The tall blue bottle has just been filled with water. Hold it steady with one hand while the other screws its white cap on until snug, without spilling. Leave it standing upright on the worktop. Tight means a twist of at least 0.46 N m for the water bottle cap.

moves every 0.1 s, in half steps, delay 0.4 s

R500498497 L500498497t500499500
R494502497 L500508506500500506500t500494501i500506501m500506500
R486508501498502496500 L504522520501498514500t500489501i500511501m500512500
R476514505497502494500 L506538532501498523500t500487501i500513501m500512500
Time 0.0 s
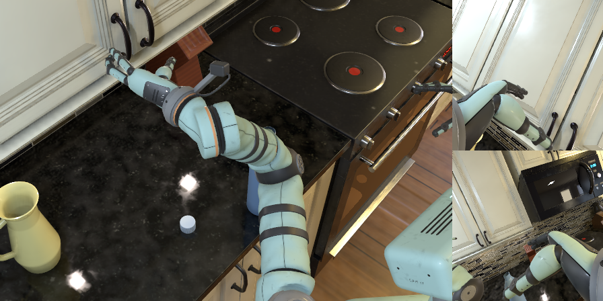C550 R599692438404527488482480596081t513490603i518589604m503590605e680750417 L467657432481521596596525514080t513510603i518411604m503411605e529715420

R469520507496502496500 L503550541501498531500t500494500i500504500m500506500e464624494
R465524506495502493500 L500556544500502535500t500496500i500504500m500505500e451634482
R463524504495502493500 L499558540500506535500t500496500m500502500e452626469
R465524506495504493500 L500558533498508534500t500484500i500511500m500506500e455614461
R468524506497504494500 L503556530496510534500t500499500i500499500m500501500
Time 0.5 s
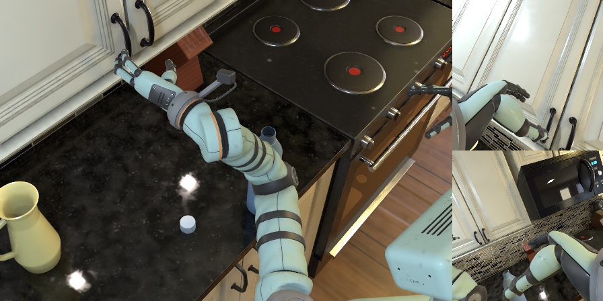C550 R594696439405529489483483597081t513490603i518589604m503590605e679750418 L469665439476517595590541516062t513498605i518424606m503423605e525734420

R468524506497502494500 L501556528491514533500i500499500m500501500
R469526507497502494500 L500558524490516532500e444580440
R469528507497502494500 L499558521487516529500e434572433
R469526507497502494500 L499558518484518526500
R469526510 L498558517483520525500
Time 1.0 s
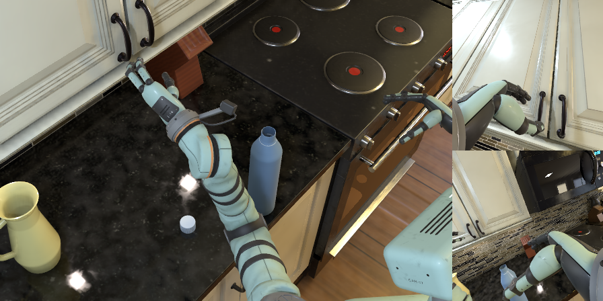C550 R585703442407534490485487598081t513490603i518589604m503590605e675750419 L469680448477513596575566509050t513490605i518428606m503427605e515759412

R472526510498500496500 L499556513480520522500
R475528509497500494500 L499556510477520519500
R474528511e477516501 L500554506475522518500
R472530510498502496500e475520501 L503552503474520517500
R473530508e479516499 L503552500474520517500
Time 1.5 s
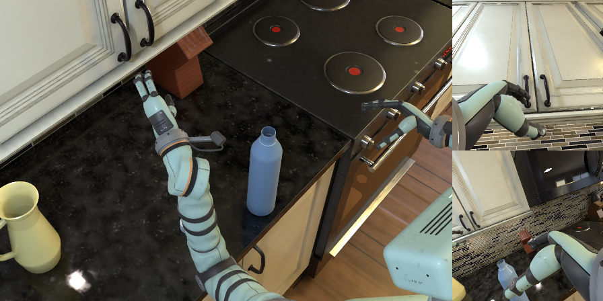C550 R577711445408538490485491598081t513490603i518589604m503590605e671751421 L469697455488523597556582488056t513495605i518427606m503427605e500776395

R476530511500500497500 L504552498472520515500
R476530511497498497500 L506552497471518514500
R478530512 L508554494471516511500
R478530512500500497500 L510554490471516511500
R478530512500500497500 L511554488468516511500
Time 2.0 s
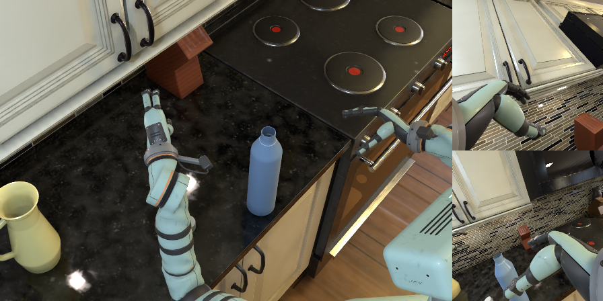C550 R569720448410541490485493599081t513490603i518589604m503590605e665755421 L469714456500544590537583459056t513495605i518427606m503427605e487781380

R476530511500498497500 L511556488468514511500
R478530512500498497500 L511558485468514508500e478492474
R479532514498498496500 L512560484466512507500
R479532514 L512564484465510508500
R479532514499498499500e479518494 L513566482465510508500
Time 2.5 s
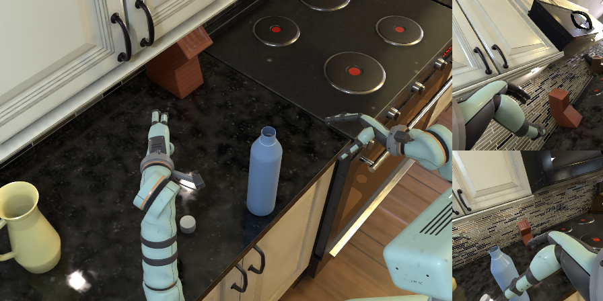C550 R561730452411544487484495599081t513490603i518589604m503590605e660759421 L472732454506570571518569430056t513495605i518427606m503427605e476779367

R481532512499498499500e479518494 L516570480466508507500
R481532512500498497500e480512495 L516572480465506506500
R481530515500498497500e481508496 L516574480465506506500
R481530515498496496500e480508498 L518576481465504506500
R481532515497496497500e480508498 L519578479465504506500
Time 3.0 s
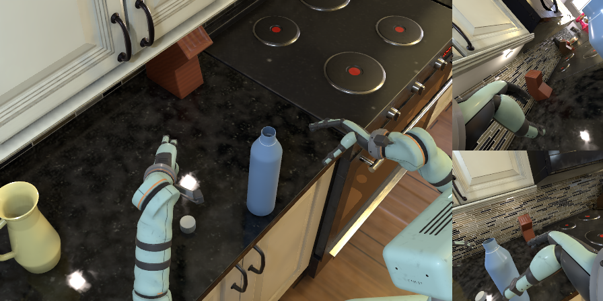C550 R555739456412546485481497598081t513490603i518589604m503590605e656762420 L474750449506588547507547412056t513495605i518427606m503427605e471777360

R481532515499496499500 L519576479465504506500
R483526512500498497500 L516562482469504504500e497496500
R490518507500500497500 L512542487477502504500
R496508504499500499500 L508524491486502503500
R499502501 L505508494
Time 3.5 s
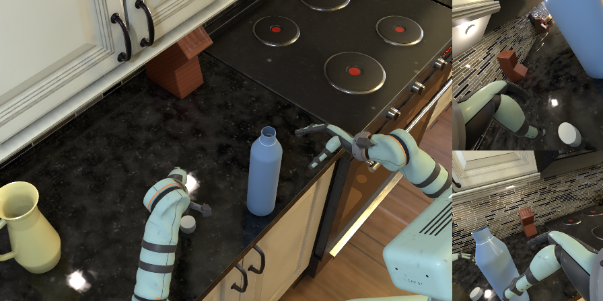C550 R549749460414548481478499598081t513490603i518589604m503590605e651765419 L479773443502599515501515401056t513495605i518427606m503427605e469776355

L503500497
R503498497
hold
hold
hold
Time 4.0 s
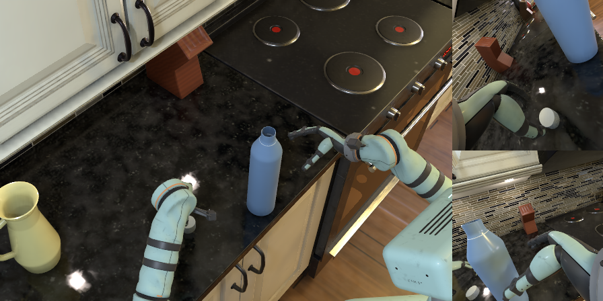C550 R546753462415549480477500597081t513490603i518589604m503590605e648766419 L480782440500600500499500400056t513495605i518427606m503427605e468775355

hold
R503496497 L503496497
R504494496 L504492496
hold
R503494497
L504496498
hold
L503498497
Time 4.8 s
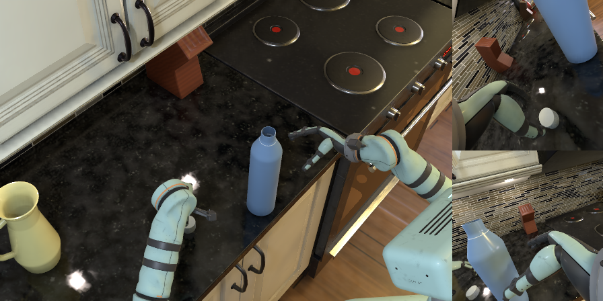C550 R546753462415549480477500597081t513490603i518589604m503590605e648766419 L481782440500600501499501400056t513495605i518427606m503427605e468775355

R486500492 L503516497
R464506489 L503540497499500499500
R453508486 L503552497
R450508486 L503552497e528534490
R453506486e466488504 L504538498
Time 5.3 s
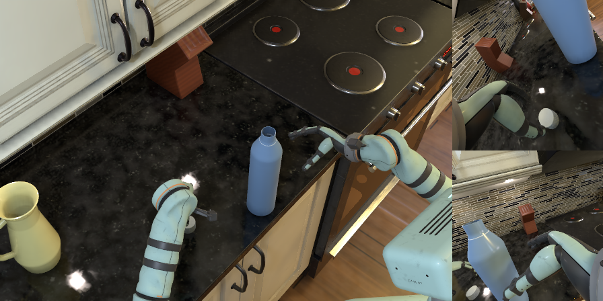C550 R545753462415549480477500597081t513490603i518589604m503590605e647765419 L481784440500600500499500400056t513495605i518427606m503427605e469776354

R454504485501500501500e472478510 L504520498
R467502489e479480508 L503506497
R481500494e487486505
R493498496
R500498497
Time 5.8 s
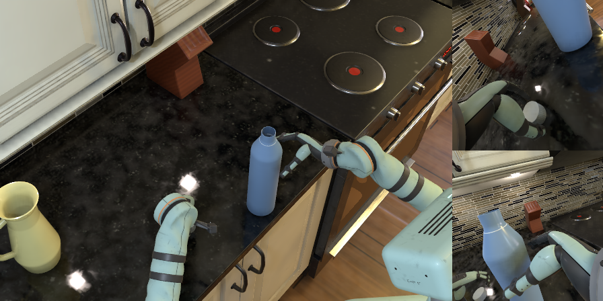C550 R532755459415549480477500597081t513490603i518589604m503590605e639764419 L481795440501600500499500400056t513495605i518427606m503427605e474782351

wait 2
Rt500501501i500499501m500498500 Lt500499500m500502500
Rt500505501i500495501m500495500 Lt500493500i500506500m500507500
Rt500504501i500495501m500495500 Lt500488500i500510500m500512500
Rt500508501i500497500m500495500 Lt500489500i500510500m500511500
Ri500504499m500495500 Lt500496500i500505500m500505500
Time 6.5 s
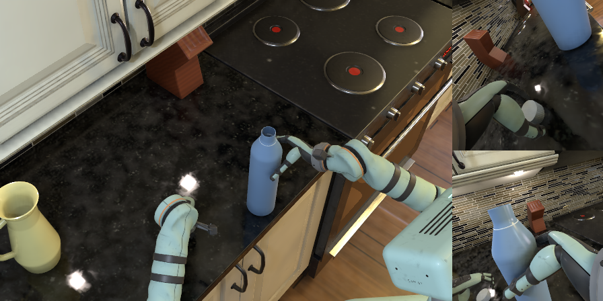C550 R528756458415549480477500597081t513490603i518589604m503590605e636761420 L481796440501600500499500400056t513495605i518427606m503427605e474783351

Rm500495500 Lt500497500i500505500m500503500
Rt500498500m500495500 Lt500492499i500507499m500503499
Rm500495500 Lt501479494i500515496m500508497
Rt500498500m500495500 Lt503469489i499520493m500511496
Ri500501500m500495500 Lt503474491i499516495m500509497
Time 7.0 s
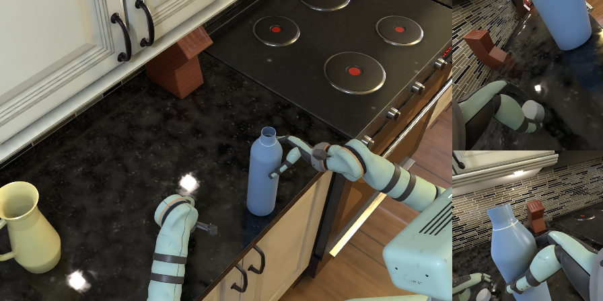C550 R528756458415549480477500597073t513497605i518584606m503582605e636761420 L481796440501600500499500400035t513485605i518437606m503438606e474783351

Rt500510502i500495502m500497500 Lt502476493m501510498
Rt501525501i500485503m500493499 Lt502479494i500515496
Rt502537498i499477503m500488499 Lt501483495i500512497m501508498
Rt501535497i499480502m500485498 L503478500499498501500t501487497i499509498m500506498
Rt501533496i499480501m500483498 L503456500499496501500t500491499i499506499m500505499
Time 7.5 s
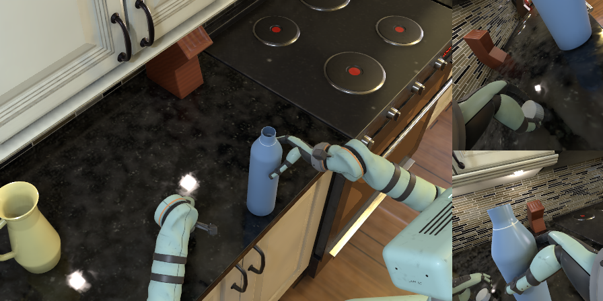C550 R528756458415549480477500597074t513495605i518586605m504576605e636761420 L481796440501600500499500400030t513482604i518440605m503439605e474783351

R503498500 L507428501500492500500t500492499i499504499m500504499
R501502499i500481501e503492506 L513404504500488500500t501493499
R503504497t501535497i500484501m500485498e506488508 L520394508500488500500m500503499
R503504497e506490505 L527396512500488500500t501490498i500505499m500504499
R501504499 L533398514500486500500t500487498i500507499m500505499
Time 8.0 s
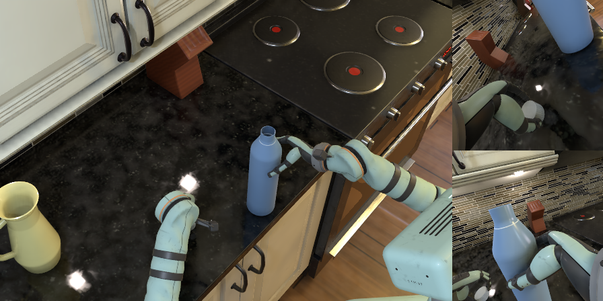C550 R528756458415549480477500597064t513501605i517578607m503576605e636761420 L481790440500600499502499400031t513484605i518440605m503440605e470778354

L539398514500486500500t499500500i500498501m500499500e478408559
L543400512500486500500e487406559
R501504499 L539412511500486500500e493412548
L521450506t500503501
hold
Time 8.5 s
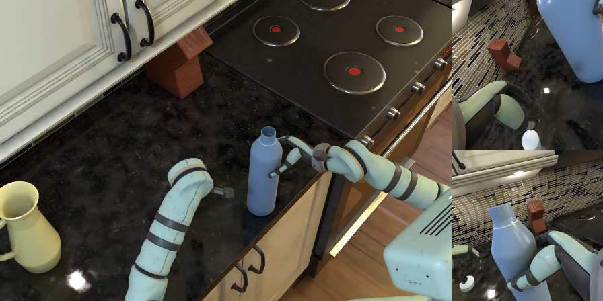C550 R528756458415549480477499597064t514500605i518578607m504576605e638759421 L488762443500600499514499401017t513475603i518445604m503444605e462756368

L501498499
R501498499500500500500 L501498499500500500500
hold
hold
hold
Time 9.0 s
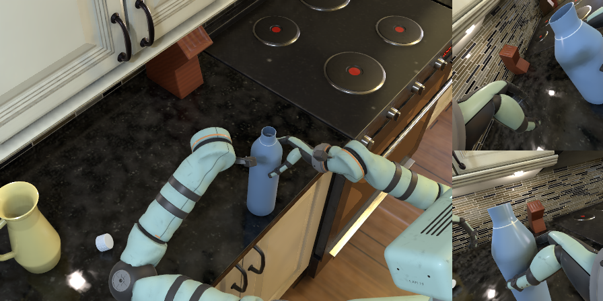C550 R528756458415549480477499597064t514500605i518578607m504576605e638759421 L494748445499600499522499402028t513481604i518441606m503440605e461744374

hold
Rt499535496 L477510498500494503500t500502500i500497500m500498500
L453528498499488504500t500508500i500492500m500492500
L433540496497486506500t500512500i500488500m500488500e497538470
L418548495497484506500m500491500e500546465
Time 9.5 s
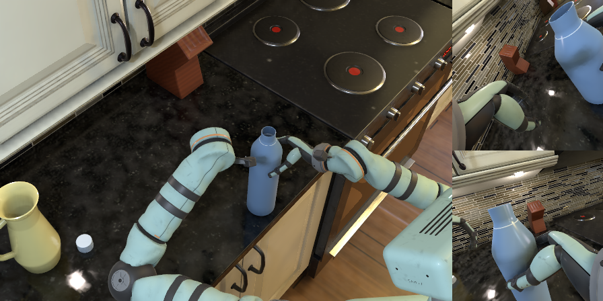C550 R528756458415549480477499597064t514500605i518578607m503576605e638759421 L494748445499600499522499402028t513481605i518441606m503440605e460744374

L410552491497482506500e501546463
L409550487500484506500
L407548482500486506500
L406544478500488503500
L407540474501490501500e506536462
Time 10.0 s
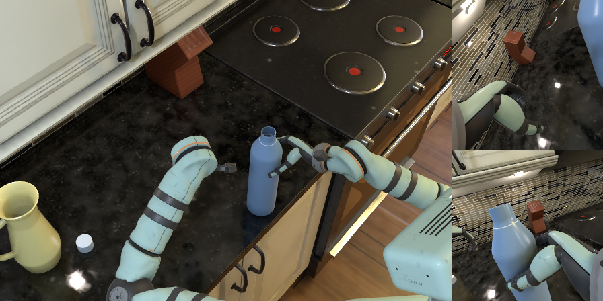C550 R528756458415549480477499597064t513500605i518578607m503576605e638759421 L480757445497600497532499405048t513491605i518430606m503430605e460751367

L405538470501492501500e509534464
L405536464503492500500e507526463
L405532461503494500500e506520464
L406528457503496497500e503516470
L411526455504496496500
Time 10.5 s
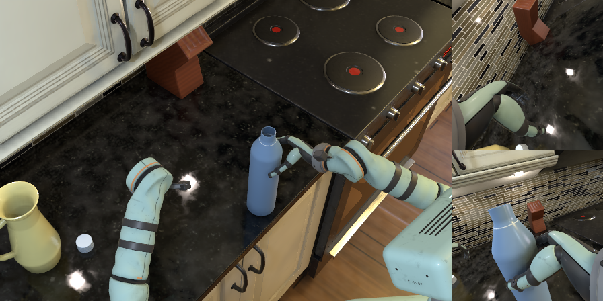C550 R528756458415549480477499597064t513500605i518578607m503576605e638759421 L451772439496600497544499410052t513493605i518428606m503429605e461763353

L429518465503496497500
L452510475501498499500
L475504485
L491500492501498501500
Rt498535497i500484501m501485498
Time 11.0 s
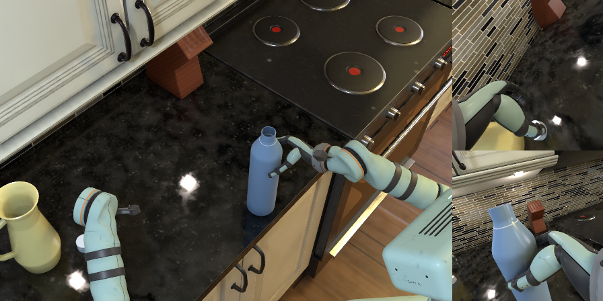C550 R528756458415549480477499597064t513500605i518578607m503576605e638760421 L425781428500600499548500412052t513493605i518428606m503429605e461766345

L501496499
hold
hold
L503520497
L503544497
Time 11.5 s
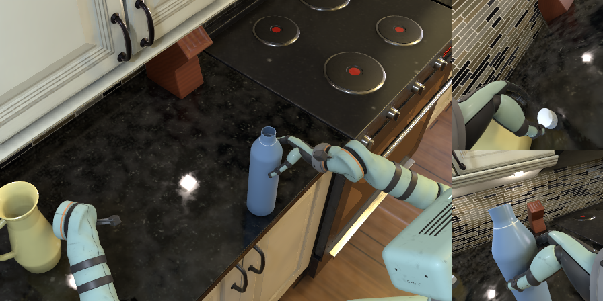C550 R528756458415549480477499597064t513500605i518578607m504576605e638759421 L420782426500600500549500413052t513493605i518428606m503429605e461766344

L503552497
L503548497
L503534497
L501518499
hold
hold
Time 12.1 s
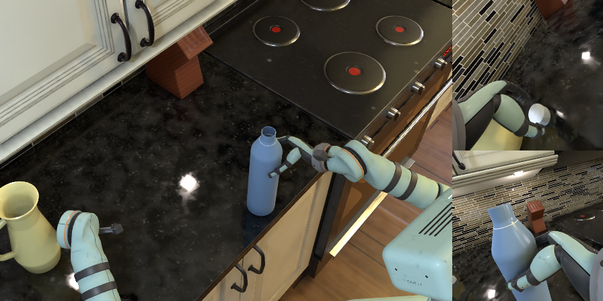C550 R528756458415549480477499597064t513500605i518578607m504576605e638759421 L420792426500600500549500413052t513493605i518428606m503429605e463770344

hold
Lt500495500i500504500m500505500
hold
Lt500495500i500504500m500505500
Lt500496500i500505500m500505500
Lt500496500i500505500m500505500
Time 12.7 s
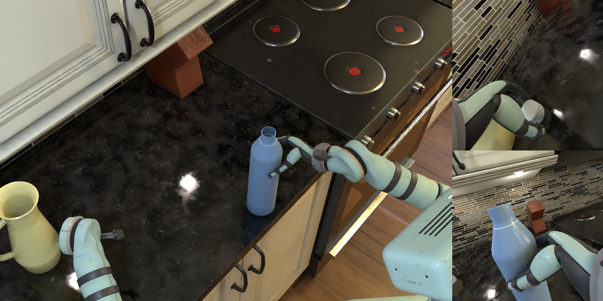C550 R528756458415549480477499597064t513500605i518578607m504576605e638759421 L420796426500600500549500413050t513492605i518429606m503430605e465773343

Lt500496500i500505500m500505500
Lt500496500i500506500m500505500
Lt500496500i500506500m500505500
Lt500501500i500506500m500499500
Lt500496499i500502499m500500499
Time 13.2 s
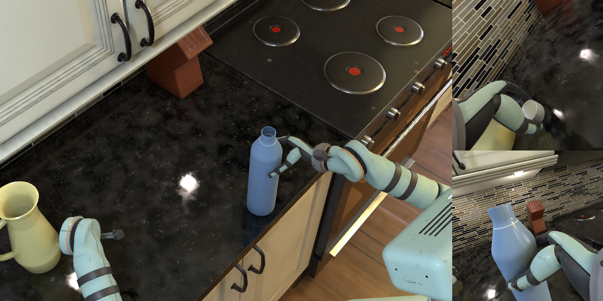C550 R528756458415549480477499597064t513500605i518578607m504576605e638759421 L420796426500600500549500413036t513486605i518436606m503438605e465773343

Lt500491498i500503498m500501499
Li500503499m500502500
Lt501493499
Lm500503500
L503494497i500505499
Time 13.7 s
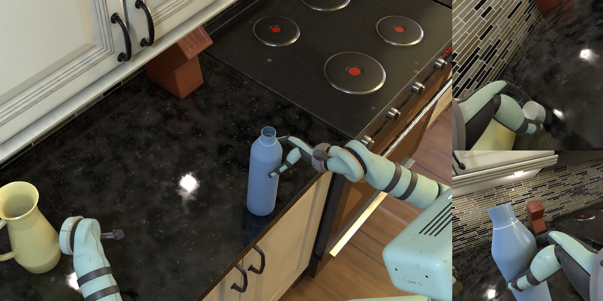C550 R528756458415549480477499597064t513500605i518578607m504576605e638759421 L420796426500600500549500413033t513485604i518440605m503439605e465773343

L501488499
Rt499535496i499485501 L501480499
L503472500
L504474498m500503499
L501482499t500493499
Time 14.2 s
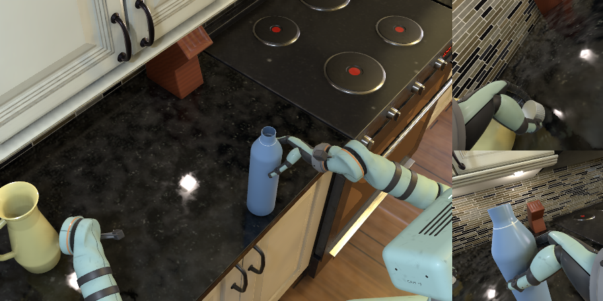C550 R528756458415549480477499597064t513500605i518578607m504576605e638759421 L420796425500600500549500413032t513484604i518439605m503439606e465773343

L501490499
hold
hold
L504474498499500499500e496492510
L509448502e489480515
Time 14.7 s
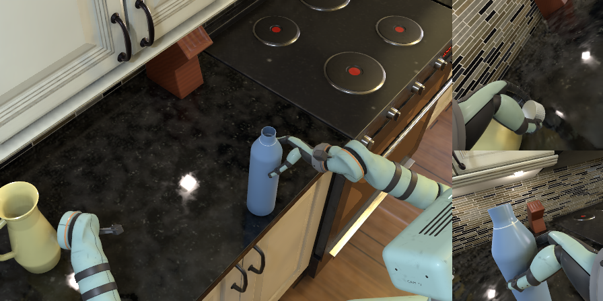C550 R528756458415549480477499597064t513500605i518578607m504576605e638759421 L420791426500600500549500413032t513484604i518440605m503440605e463770343

L519424515499500501500e482466522
L531408529e479454532
L544408538499498501500e482450540
L555414543e485450543
L563420544499500499500e489452547
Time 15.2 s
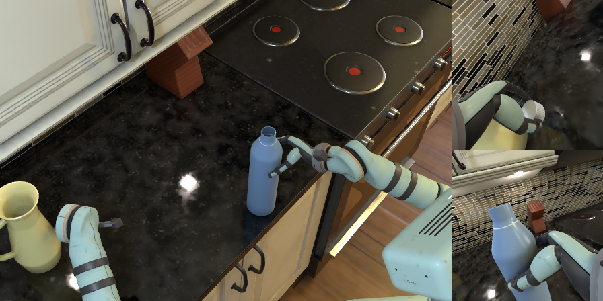C550 R528756458415549480477499597064t513500605i518578607m504576605e638759421 L422781427500600499549499413032t513484604i518440605m503440605e461766346

L568424541499500499500
L572428540
L578430537500498500500
L581432534
L585436529500498500500e506452549
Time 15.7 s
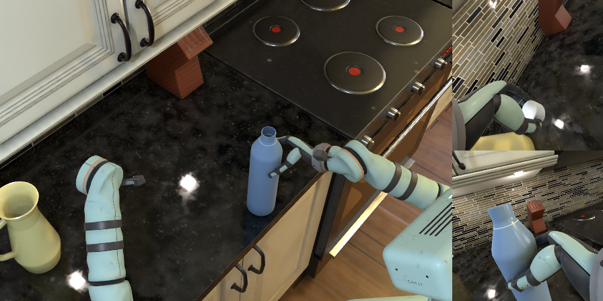C550 R528756458415549480477499597064t513500605i518578607m504576605e638759421 L435761438499600498550498413032t513484604i518440605m503440605e458755354

L587438526500496500500e510454551
L590440523501496499500e513452550
L594442519501496499500e516446550
L596444518500494497500e519444547
L598450515500492497500e525444550
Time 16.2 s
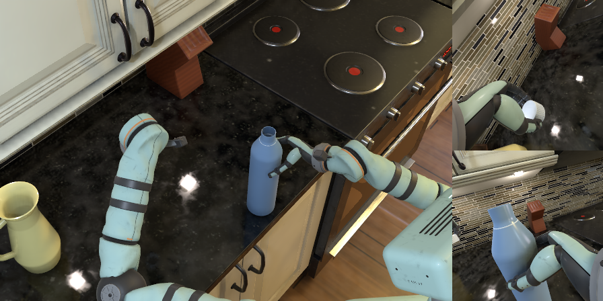C550 R528756458415549480477499597064t513500605i518578607m504576605e638759421 L456743447498600497552498415032t513484604i518440605m503440605e457741366

L600454513500490500500e532444554
L602458513500488500500e534434548
Re499502499 L605462513501486499500e541424544
Re499500499 L607470511501482499500e548418542
L608478510501480499500e558416540
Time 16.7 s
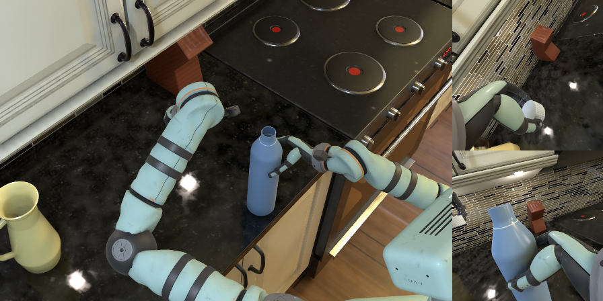C550 R528756458415549480477499597064t513500605i518578607m504576605e638759421 L482729453499600496558498418032t513484604i518440605m503440605e462725380

L608486507501476501500e569412537
L604494506501474501500e579412532
L581498501501478501500e569432523
L552500499500486500500e549456512
L527500498500492500500
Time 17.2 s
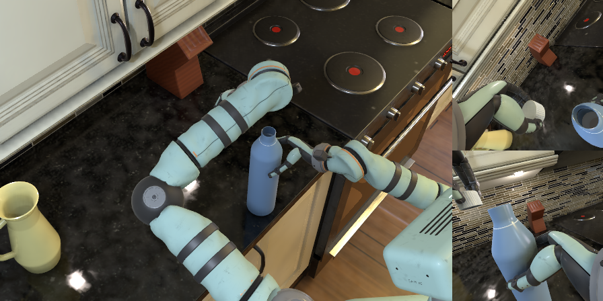C550 R528756458415549480477499597064t513500605i518578607m504576605e638759421 L510722457499600496571498429032t513484604i518440605m503440605e474703391

L511500497
L504498498
hold
hold
hold
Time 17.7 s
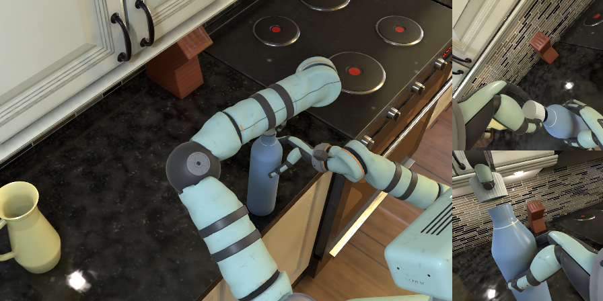C550 R528756458415549480477499597064t513500605i518578607m504576605e638759421 L526723457498600496581500441032t513484604i518440605m503440605e490686396

L501500499
L503504500e504498501
L503506500e506494500
Rt500535497i500486501m499485499 L503508500e503496500
L501506499
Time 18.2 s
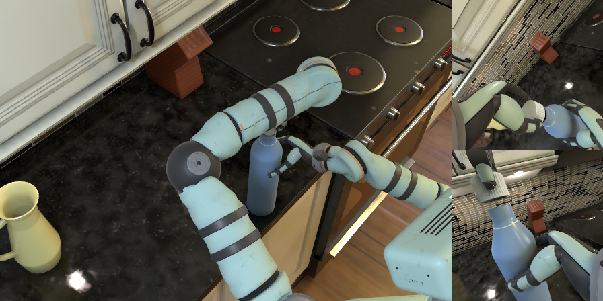C550 R528756458415549480477499597064t513500605i518578607m504576605e638759421 L526723457498600496581499441032t513484604i518440605m503440605e490687397

L503508497
L503508497
L501508499
L501508499
L501508499
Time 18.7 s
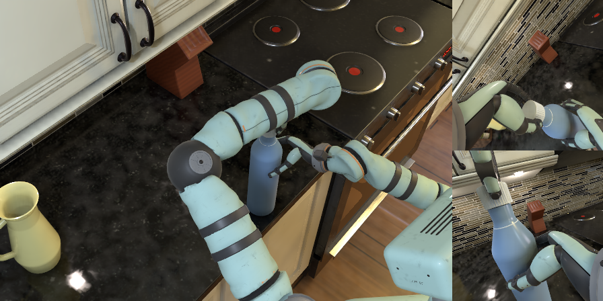C550 R528756458415549480477499597064t513501605i518578607m504576606e638759421 L526725458498600496581499441032t513484604i518440605m503440605e490685396

L501508499
L501508499
L503506497
L503504497
L501502499
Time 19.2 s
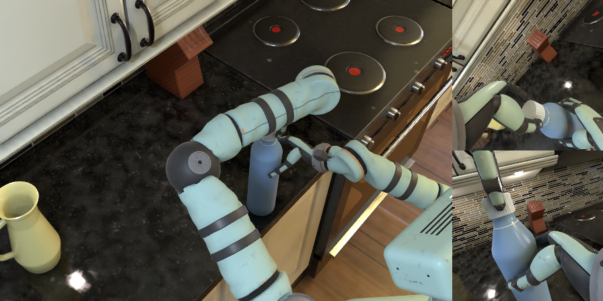C550 R528756458415549480477499597064t513501605i518578607m503576606e638759421 L526728458498600496581500441032t513484604i518440605m503440605e489687397

hold
hold
L501498499
hold
hold
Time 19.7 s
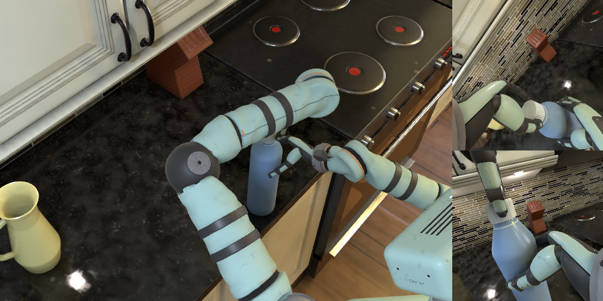C550 R528756458415549480477499597064t513501605i518578607m503577606e638759421 L527730458498600497581500441032t513484604i518440605m503440605e489687397

hold
L501498499
hold
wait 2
R501500499 L503500497500532500500t501490498i499506499m501504498
R501502499 L503502497500562500500t501479495i499513497m501508497
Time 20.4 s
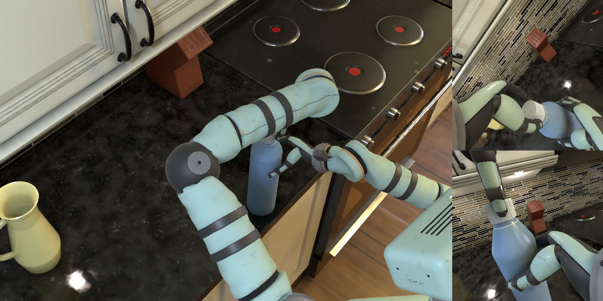C550 R528756458415549480477499597064t513501605i518578607m503577606e638759421 L526730458498600496581499441032t513484604i518440605m503440605e489687397

L500502497499574499500t502468489i499520494m501511496
R499504499 L500502497500576497500t502466488i499522493m500512496
L501502499501576499500
L501500499500576500500m500513496
L501500499500576500500
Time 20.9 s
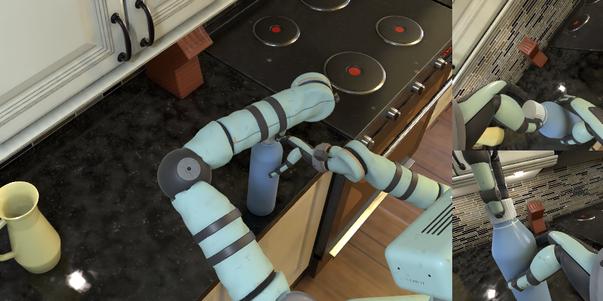C550 R529756458415549480477499597064t513501605i518578607m503577606e638759421 L527730458497600497565500424031t514484604i517440605m504440604e484692396

L501502499500574497500m501512496
L500502497500574497500t501469489i501520494m502511496
L500500497500576500500t501471490i501519494m502510496
L500500500500576500500t500472492i501518495e495544506
L501502499500576497500t500474492i500517495m500510497
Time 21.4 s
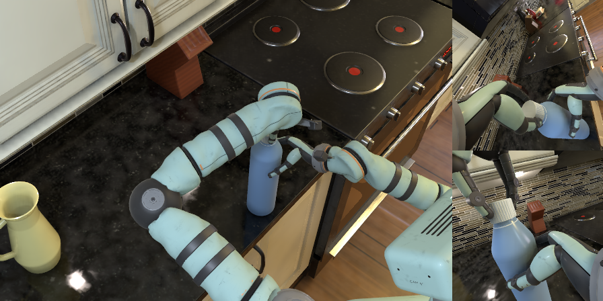C550 R528756458415549480477499597064t514501605i519578607m504577606e638759421 L527730458495600499499499400029t514483604i516441605m502441605e472705390

L501500499500576497500
L500500500500576500500t500475493i499515496m500509497
Rt498534496i499485501m500484498 L501500499500576500500t500476493
L501500499500576500500t500477494i499514496
L501500499500576500500
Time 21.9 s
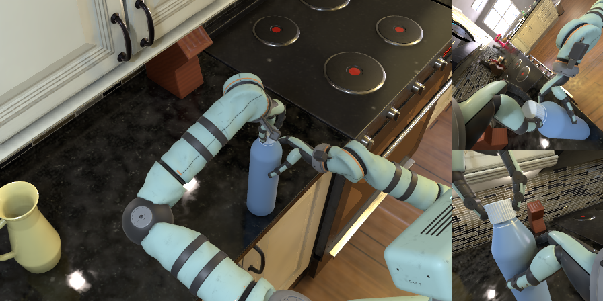C550 R528756458415549480477499597064t514501605i519578607m504577606e638760421 L527730457497600502434499424030t513483604i518441605m504441605e469716389

L501500499500570500500t500475493i500516496
L501500501500544500500t501474492i500516495
Lt501473492i499517495m501510497
L501500499i499517495
Lt501472491
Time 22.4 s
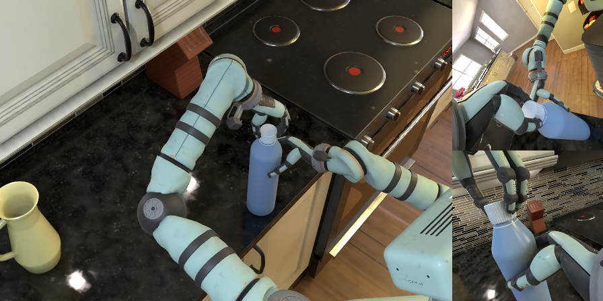C550 R528756458415549480477499597064t514501605i518578607m504577606e638760421 L527730457500600504400500493030t513483605i517441605m503441605e477720399

Lt500478494i500513496m500508497
L501498501497500500500t500492499i499505499m500503499
L501498501497498500500t500501500i499499500m500499500
L501498501497496500500t500501500i499499500m500499500
L501498501496494502500t500501500i500498500m500498500
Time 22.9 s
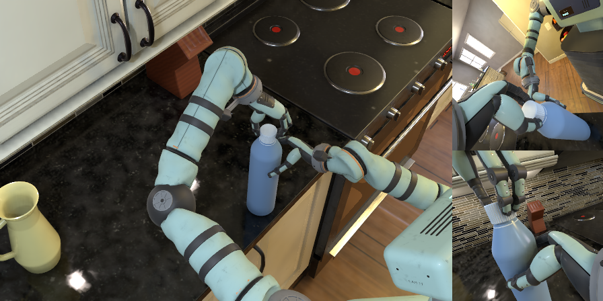C550 R528756458415549480477499597064t514501605i518578607m504577606e638760421 L527730457500600504400500505030t513483604i518441605m504441605e478719400

Rt497534496 L503498500496488502500t500502500i500498500m500498500
L501498499497478500500t500505500i500494500m500495500
L501498499499448499500t500507500i500492500m500493500
L501498499500418500500t500504500i500494500
L500496497500406500500
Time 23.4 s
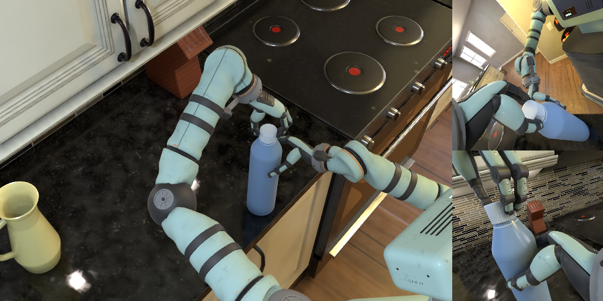C550 R528756458415549480477499597064t514501605i518578607m504577606e638760421 L527731457499600501400499501035t513486605i518438605m504438605e478719401

L500496497500404500500
L501496499501402501500t500499500
L504498498503402500500
L504498498501402499500
L504496498500404500500
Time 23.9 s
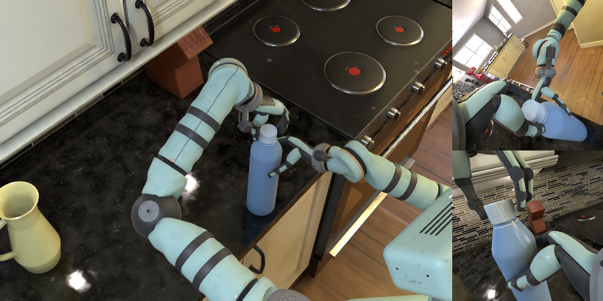C550 R528756458415549480477499597064t514501605i518578607m504577606e638760421 L526731457499600499419499441048t513491605i518431605m504431605e469716390

L503496500501404501500
L503498500501402501500
L501496499500402503500
L501496499500402503500
L503496500500402503500
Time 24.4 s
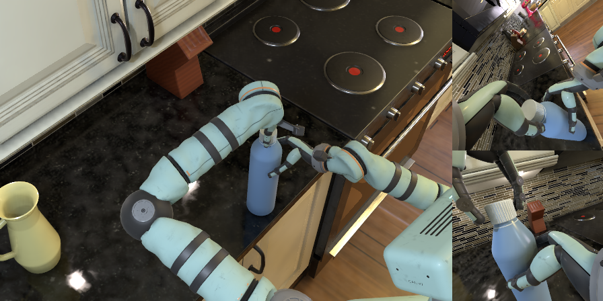C550 R528756458415549480477499597064t513501605i518578607m504577606e638760421 L527731457500600499490499401047t513490605i518431605m504431605e470707388

L503496500500408503500
L503494497500436503500
L503494497499468501500
L500496497500486500500
L499498499500496500500
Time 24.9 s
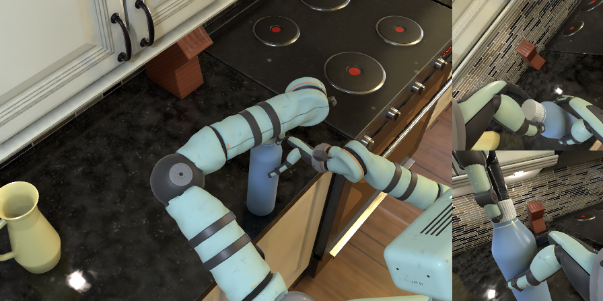C550 R528756458415549480477499597064t514501605i518578607m504577606e638760421 L527731457500600500573500432047t513490605i518431605m504431605e485690395

L501498499
hold
hold
hold
L501500499
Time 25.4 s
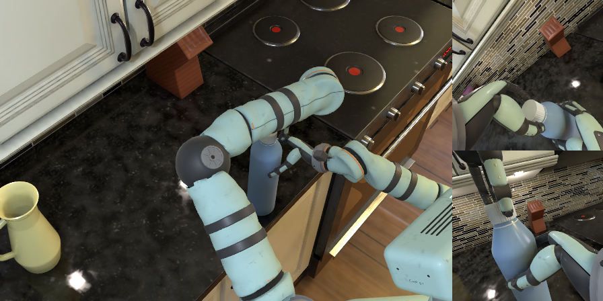C550 R528756458415549480477499597064t513501605i518578607m504577606e638760421 L526730457500600500591500459047t513490605i518431605m504431605e493683397

hold
hold
hold
Lt500494500i500505500m500505500
Lt500489500i500511500m500511500
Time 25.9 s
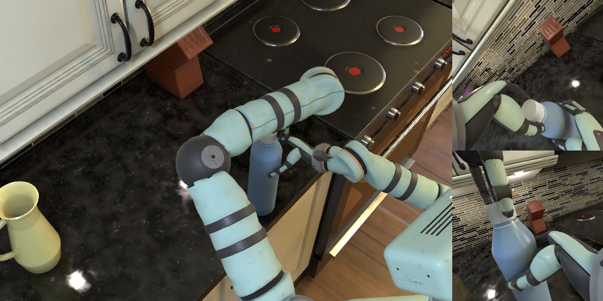C550 R528756458415549480477499597064t514501605i518578607m504577606e638760421 L527731457500600500591500459047t513490605i518431605m504431605e494683397

Lt500488500i500512500m500512500
Lt500489500i500511500m500511500
Lt500493498i500505499m500501499
Lt501479493i499512496m500504497
L501500499t503467487i499520493m500508496
Li499521492m500510496
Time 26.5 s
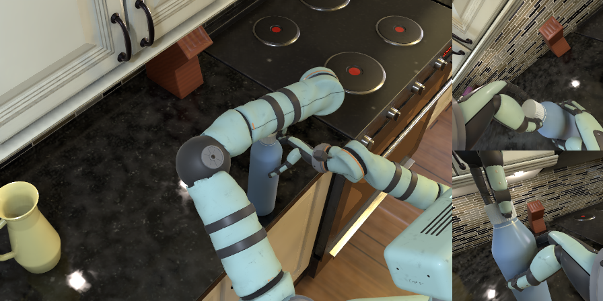C550 R528756458415549480477499597064t513501605i518578607m504577606e638760421 L527731457500600500591500459032t513484605i518439606m504439606e494683397

L500496497500516500500t503467487i499524492m501513496
L499498499500542500500
L499498499500560500500
L500498497500566500500
L500498497501568499500
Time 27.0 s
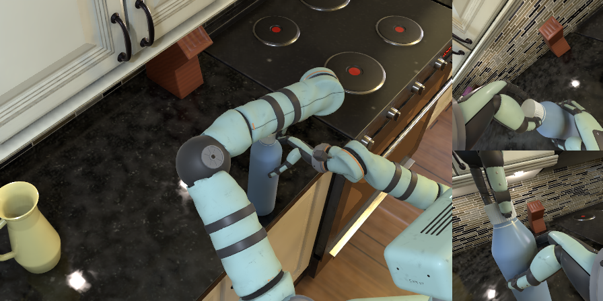C550 R528756458415549480477499597064t513501605i518578607m504577606e638760421 L527731457500600500589500455029t514481604i517439605m503439605e492684397

L500498497500568497500
L499498499499568499500
L499498499500568500500
Rt496534496m500484498 L500498497501568499500
L501498499501568499500
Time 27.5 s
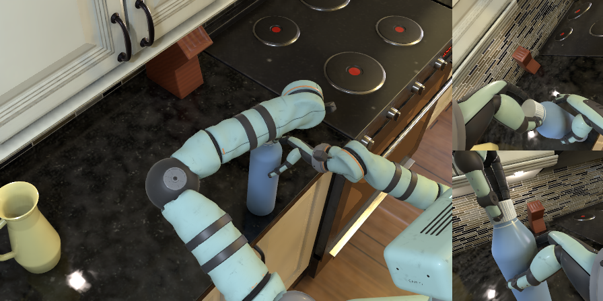C550 R528756458415549480477499597064t513501605i518578607m504577606e638760421 L527731457500600500547500412029t514481605i517439605m503440605e478696392

L500498500500568500500t501466486
L500498500500566500500
L500498500500560497500
L500496500500550497500
L501496499500544500500
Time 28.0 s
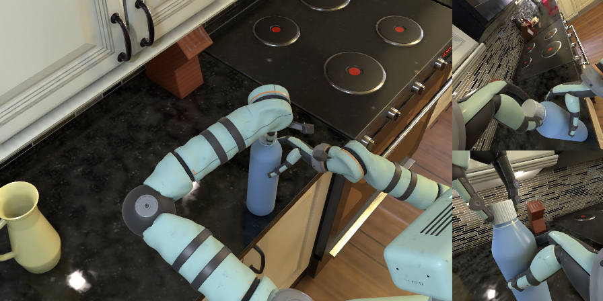C550 R528756458415549480477499597064t513501605i518578607m504577606e638760421 L526731457499600500485500401029t515481605i517439605m503440605e469706387

L501498499500542500500t500466486
L501496499499540499500
L501496499499540499500
L501498501500540500500
L503496500500540500500t497467486
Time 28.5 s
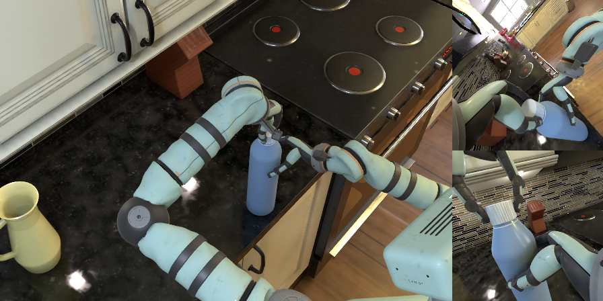C550 R528756458415549480477499597064t513501605i519578607m504577606e638759421 L526731457499600500445500417029t515481604i517439605m503440605e467711386

L501496499500540500500
L501496499500542500500
L501496499500542500500t492467486
L501496499500542500500
L503496497500542500500t489468486i502525491
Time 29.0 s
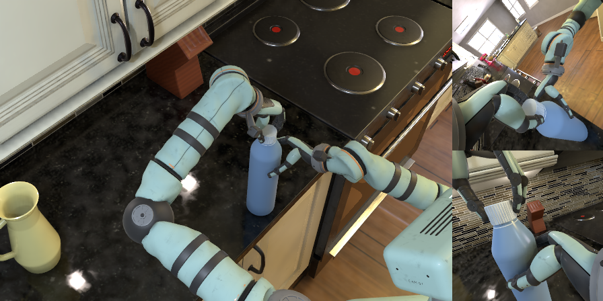C550 R528756458415549481477499597064t513501605i518578607m504577606e638760421 L526731457500600500416500446028t519481604i516439605m503441605e469716390

L503496497500542500500t487468486i502526491
L503496497500534500500
L504496498500518500500t485468486
L503496497
Lt485468486
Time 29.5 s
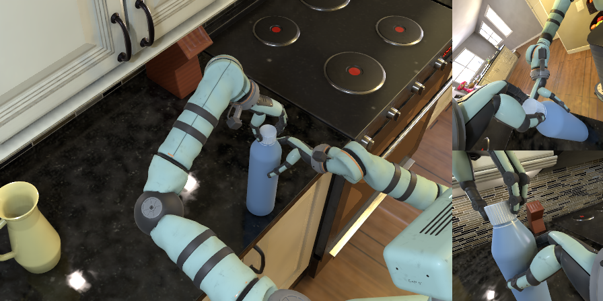C550 R528756458415549481478499598064t514501605i518578607m504576606e638760421 L526731458500600500403500476027t522480604i515438605m503441605e473718395

hold
R501496499500500500500 L503498497500500500500
hold
R503498497 L503496497t486467486
hold
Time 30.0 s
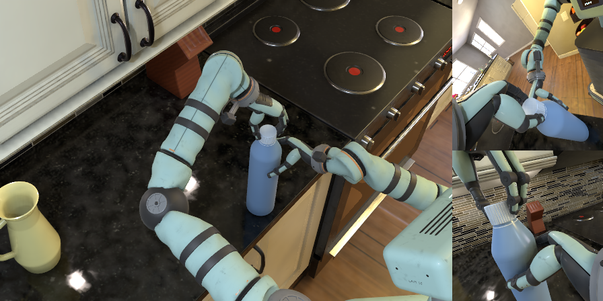C550 R528756458415549482478498598064t514501605i518578607m504576606e638760421 L526731458500600501401501486028t520480604i515438605m503442605e475718397

R503496497500500500500 L503496497500500500500
hold
hold
hold
hold
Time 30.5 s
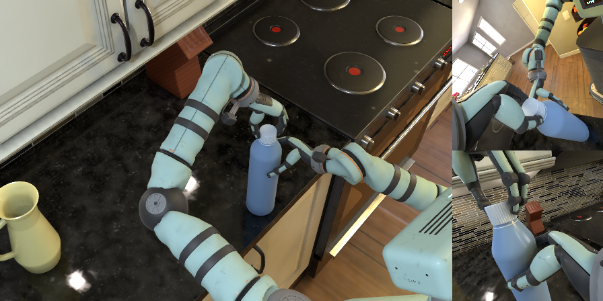C550 R528756458414549484480498598064t514501605i518578607m504576606e638760421 L526731458501600501401501485028t517481604i515438605m503442605e475718397

R504498498500494500500t497518500i500493501m501492500 L503496497500506500500t494483495i502515496m501505498
R504502498500492500500t500501500i500499500m500499500 L504496496500508500500t501500500i500501500m500501500
R504502498499492499500t500499500i500501500m500501500 L503496494499508501500t500501500i500499500m500499500
Rt499499500i500502500m500502500 L503496494t498501500i499499500m500498500
R503498500500496500500t498500501i500502500m500503500 L503496497500504500500t498501500i500498500m500497500
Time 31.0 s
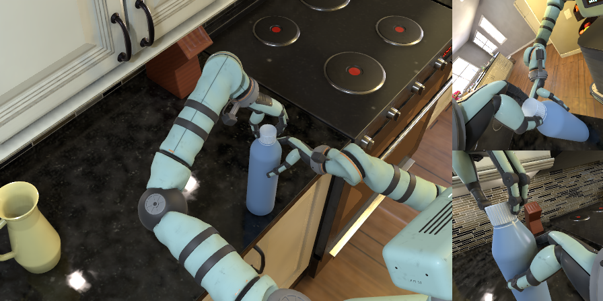C550 R528756458414549485481498598064t513501605i517578607m504576606e637760421 L526731458501600501401501484028t516481604i515438605m503442605e475718397

Rt499499501i500502500m500503500 Lt499502500i500498500m500497500
Rt499494499i500504499m500511500 Lt498509500i501492500m500491500
Rt499493498i500507498 Lt497513499i502488499m501486500
Ri500508497 Lt497515499i502485499m501483500
Rt500497499i500505498 Lt498516500i501486500m501483500
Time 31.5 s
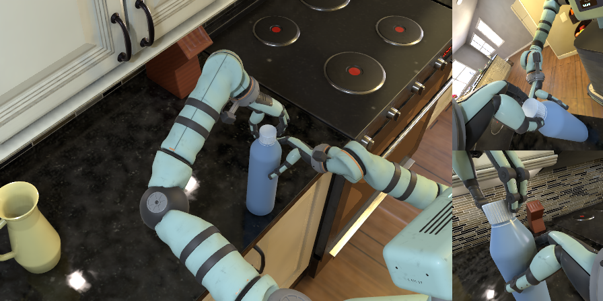C550 R528757458415549481477499597072t514496605i518581607m504579606e638760421 L526731458500600500401500488034t516484605i515435606m503439605e475718397

Ri500502499m500501499 Lt499515499i501490500m500485500
Li501493499
hold
hold
hold
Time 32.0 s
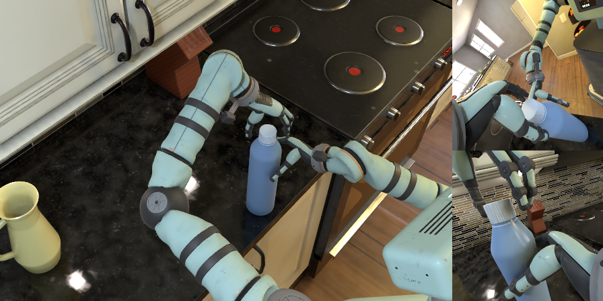C550 R528757458415549481477499597081t513489603i518587605m504589606e638760421 L526731458501600500401501488075t513504605i517415605m504417605e475718398

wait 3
R503496497 L503496497
hold
L503492497
R506496497 L503486497
R511494500 L503478497
R518492501 L504470498
R530492503 L504464496506500503500
R546490507 L504462493513500507500
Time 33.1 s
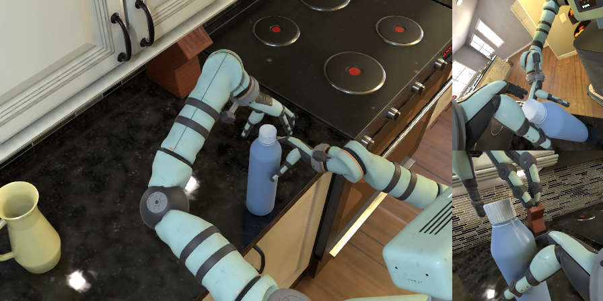C550 R528757458415549481477499597081t513489603i518585605m504590605e638760421 L526731458501600500401501488080t513510603i518411604m503411605e476717398

R557488509 L497462483520500511500
R564486510 L485462472525504515500
R564484510 L474466457525508517500
R561484510 L462474443523510519500
R551488509e538500494 L454480435522512520500
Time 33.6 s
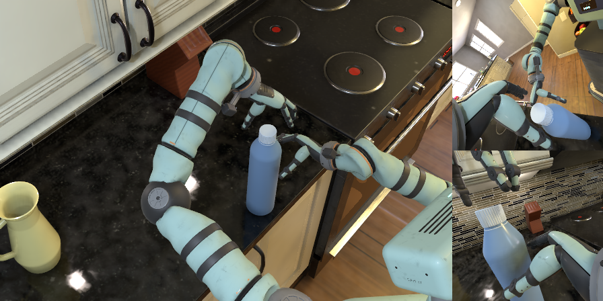C550 R536755460415549481477499597081t513489603i518585605m504590605e647759422 L526722457497600507401498488080t513510603i518411604m503411605e475712396

R537492507 L449482428521512522500
R524492503 L451484430518510519500
L459488441512506514500
L474492460506502508500
R503498500 L491496483
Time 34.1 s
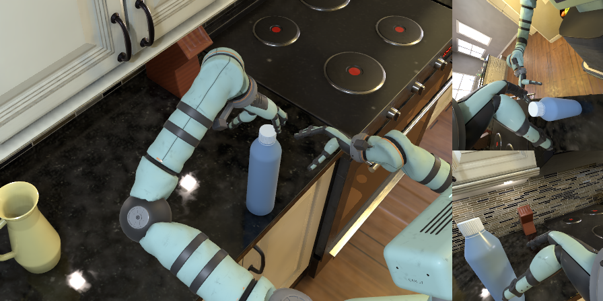C550 R552753463415549481477499597081t513489603i518585605m504590605e659758421 L515715444482593531402483494080t513510603i518411604m503411605e465709381

L501498496500502500500
hold
hold
hold
L501496496
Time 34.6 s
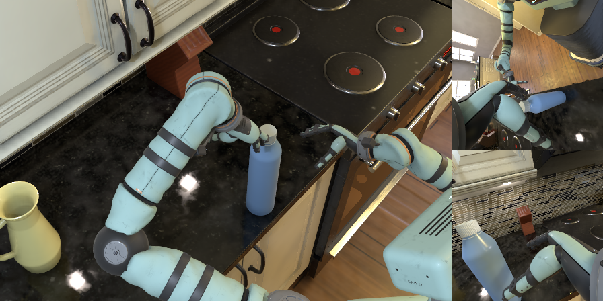C550 R553752464415549481477499597081t513489603i518585605m504590605e660758421 L507713434475588540403475496080t513510603i518411604m503411605e460707370

hold
hold
hold
hold
hold
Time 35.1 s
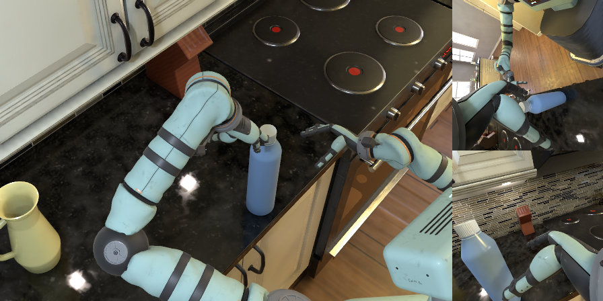C550 R554752464415549481477499597081t513489603i518585605m504590605e660758421 L507713434476588540403475496080t513510603i518411604m503411605e460707370

hold
hold
hold
hold
hold
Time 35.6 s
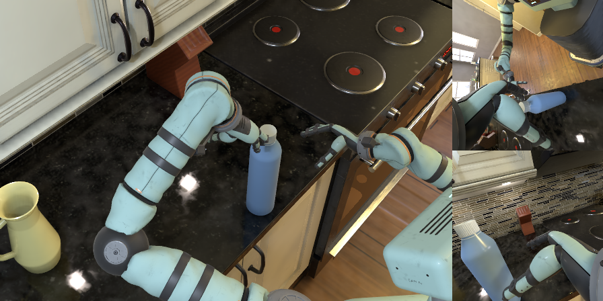C550 R554752464415549481477499597081t513489603i518585605m504590605e660758421 L507713434476588540403475496080t513510603i518411604m503411605e460707370

hold
hold
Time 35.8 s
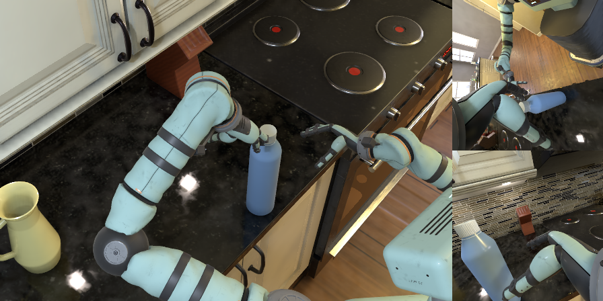C550 R554752464415549481477499597081t513489603i518585605m504590605e660758421 L507713434476588540403475496080t513510603i518411604m503411605e460707370

hold
hold
hold
hold
hold
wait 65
done
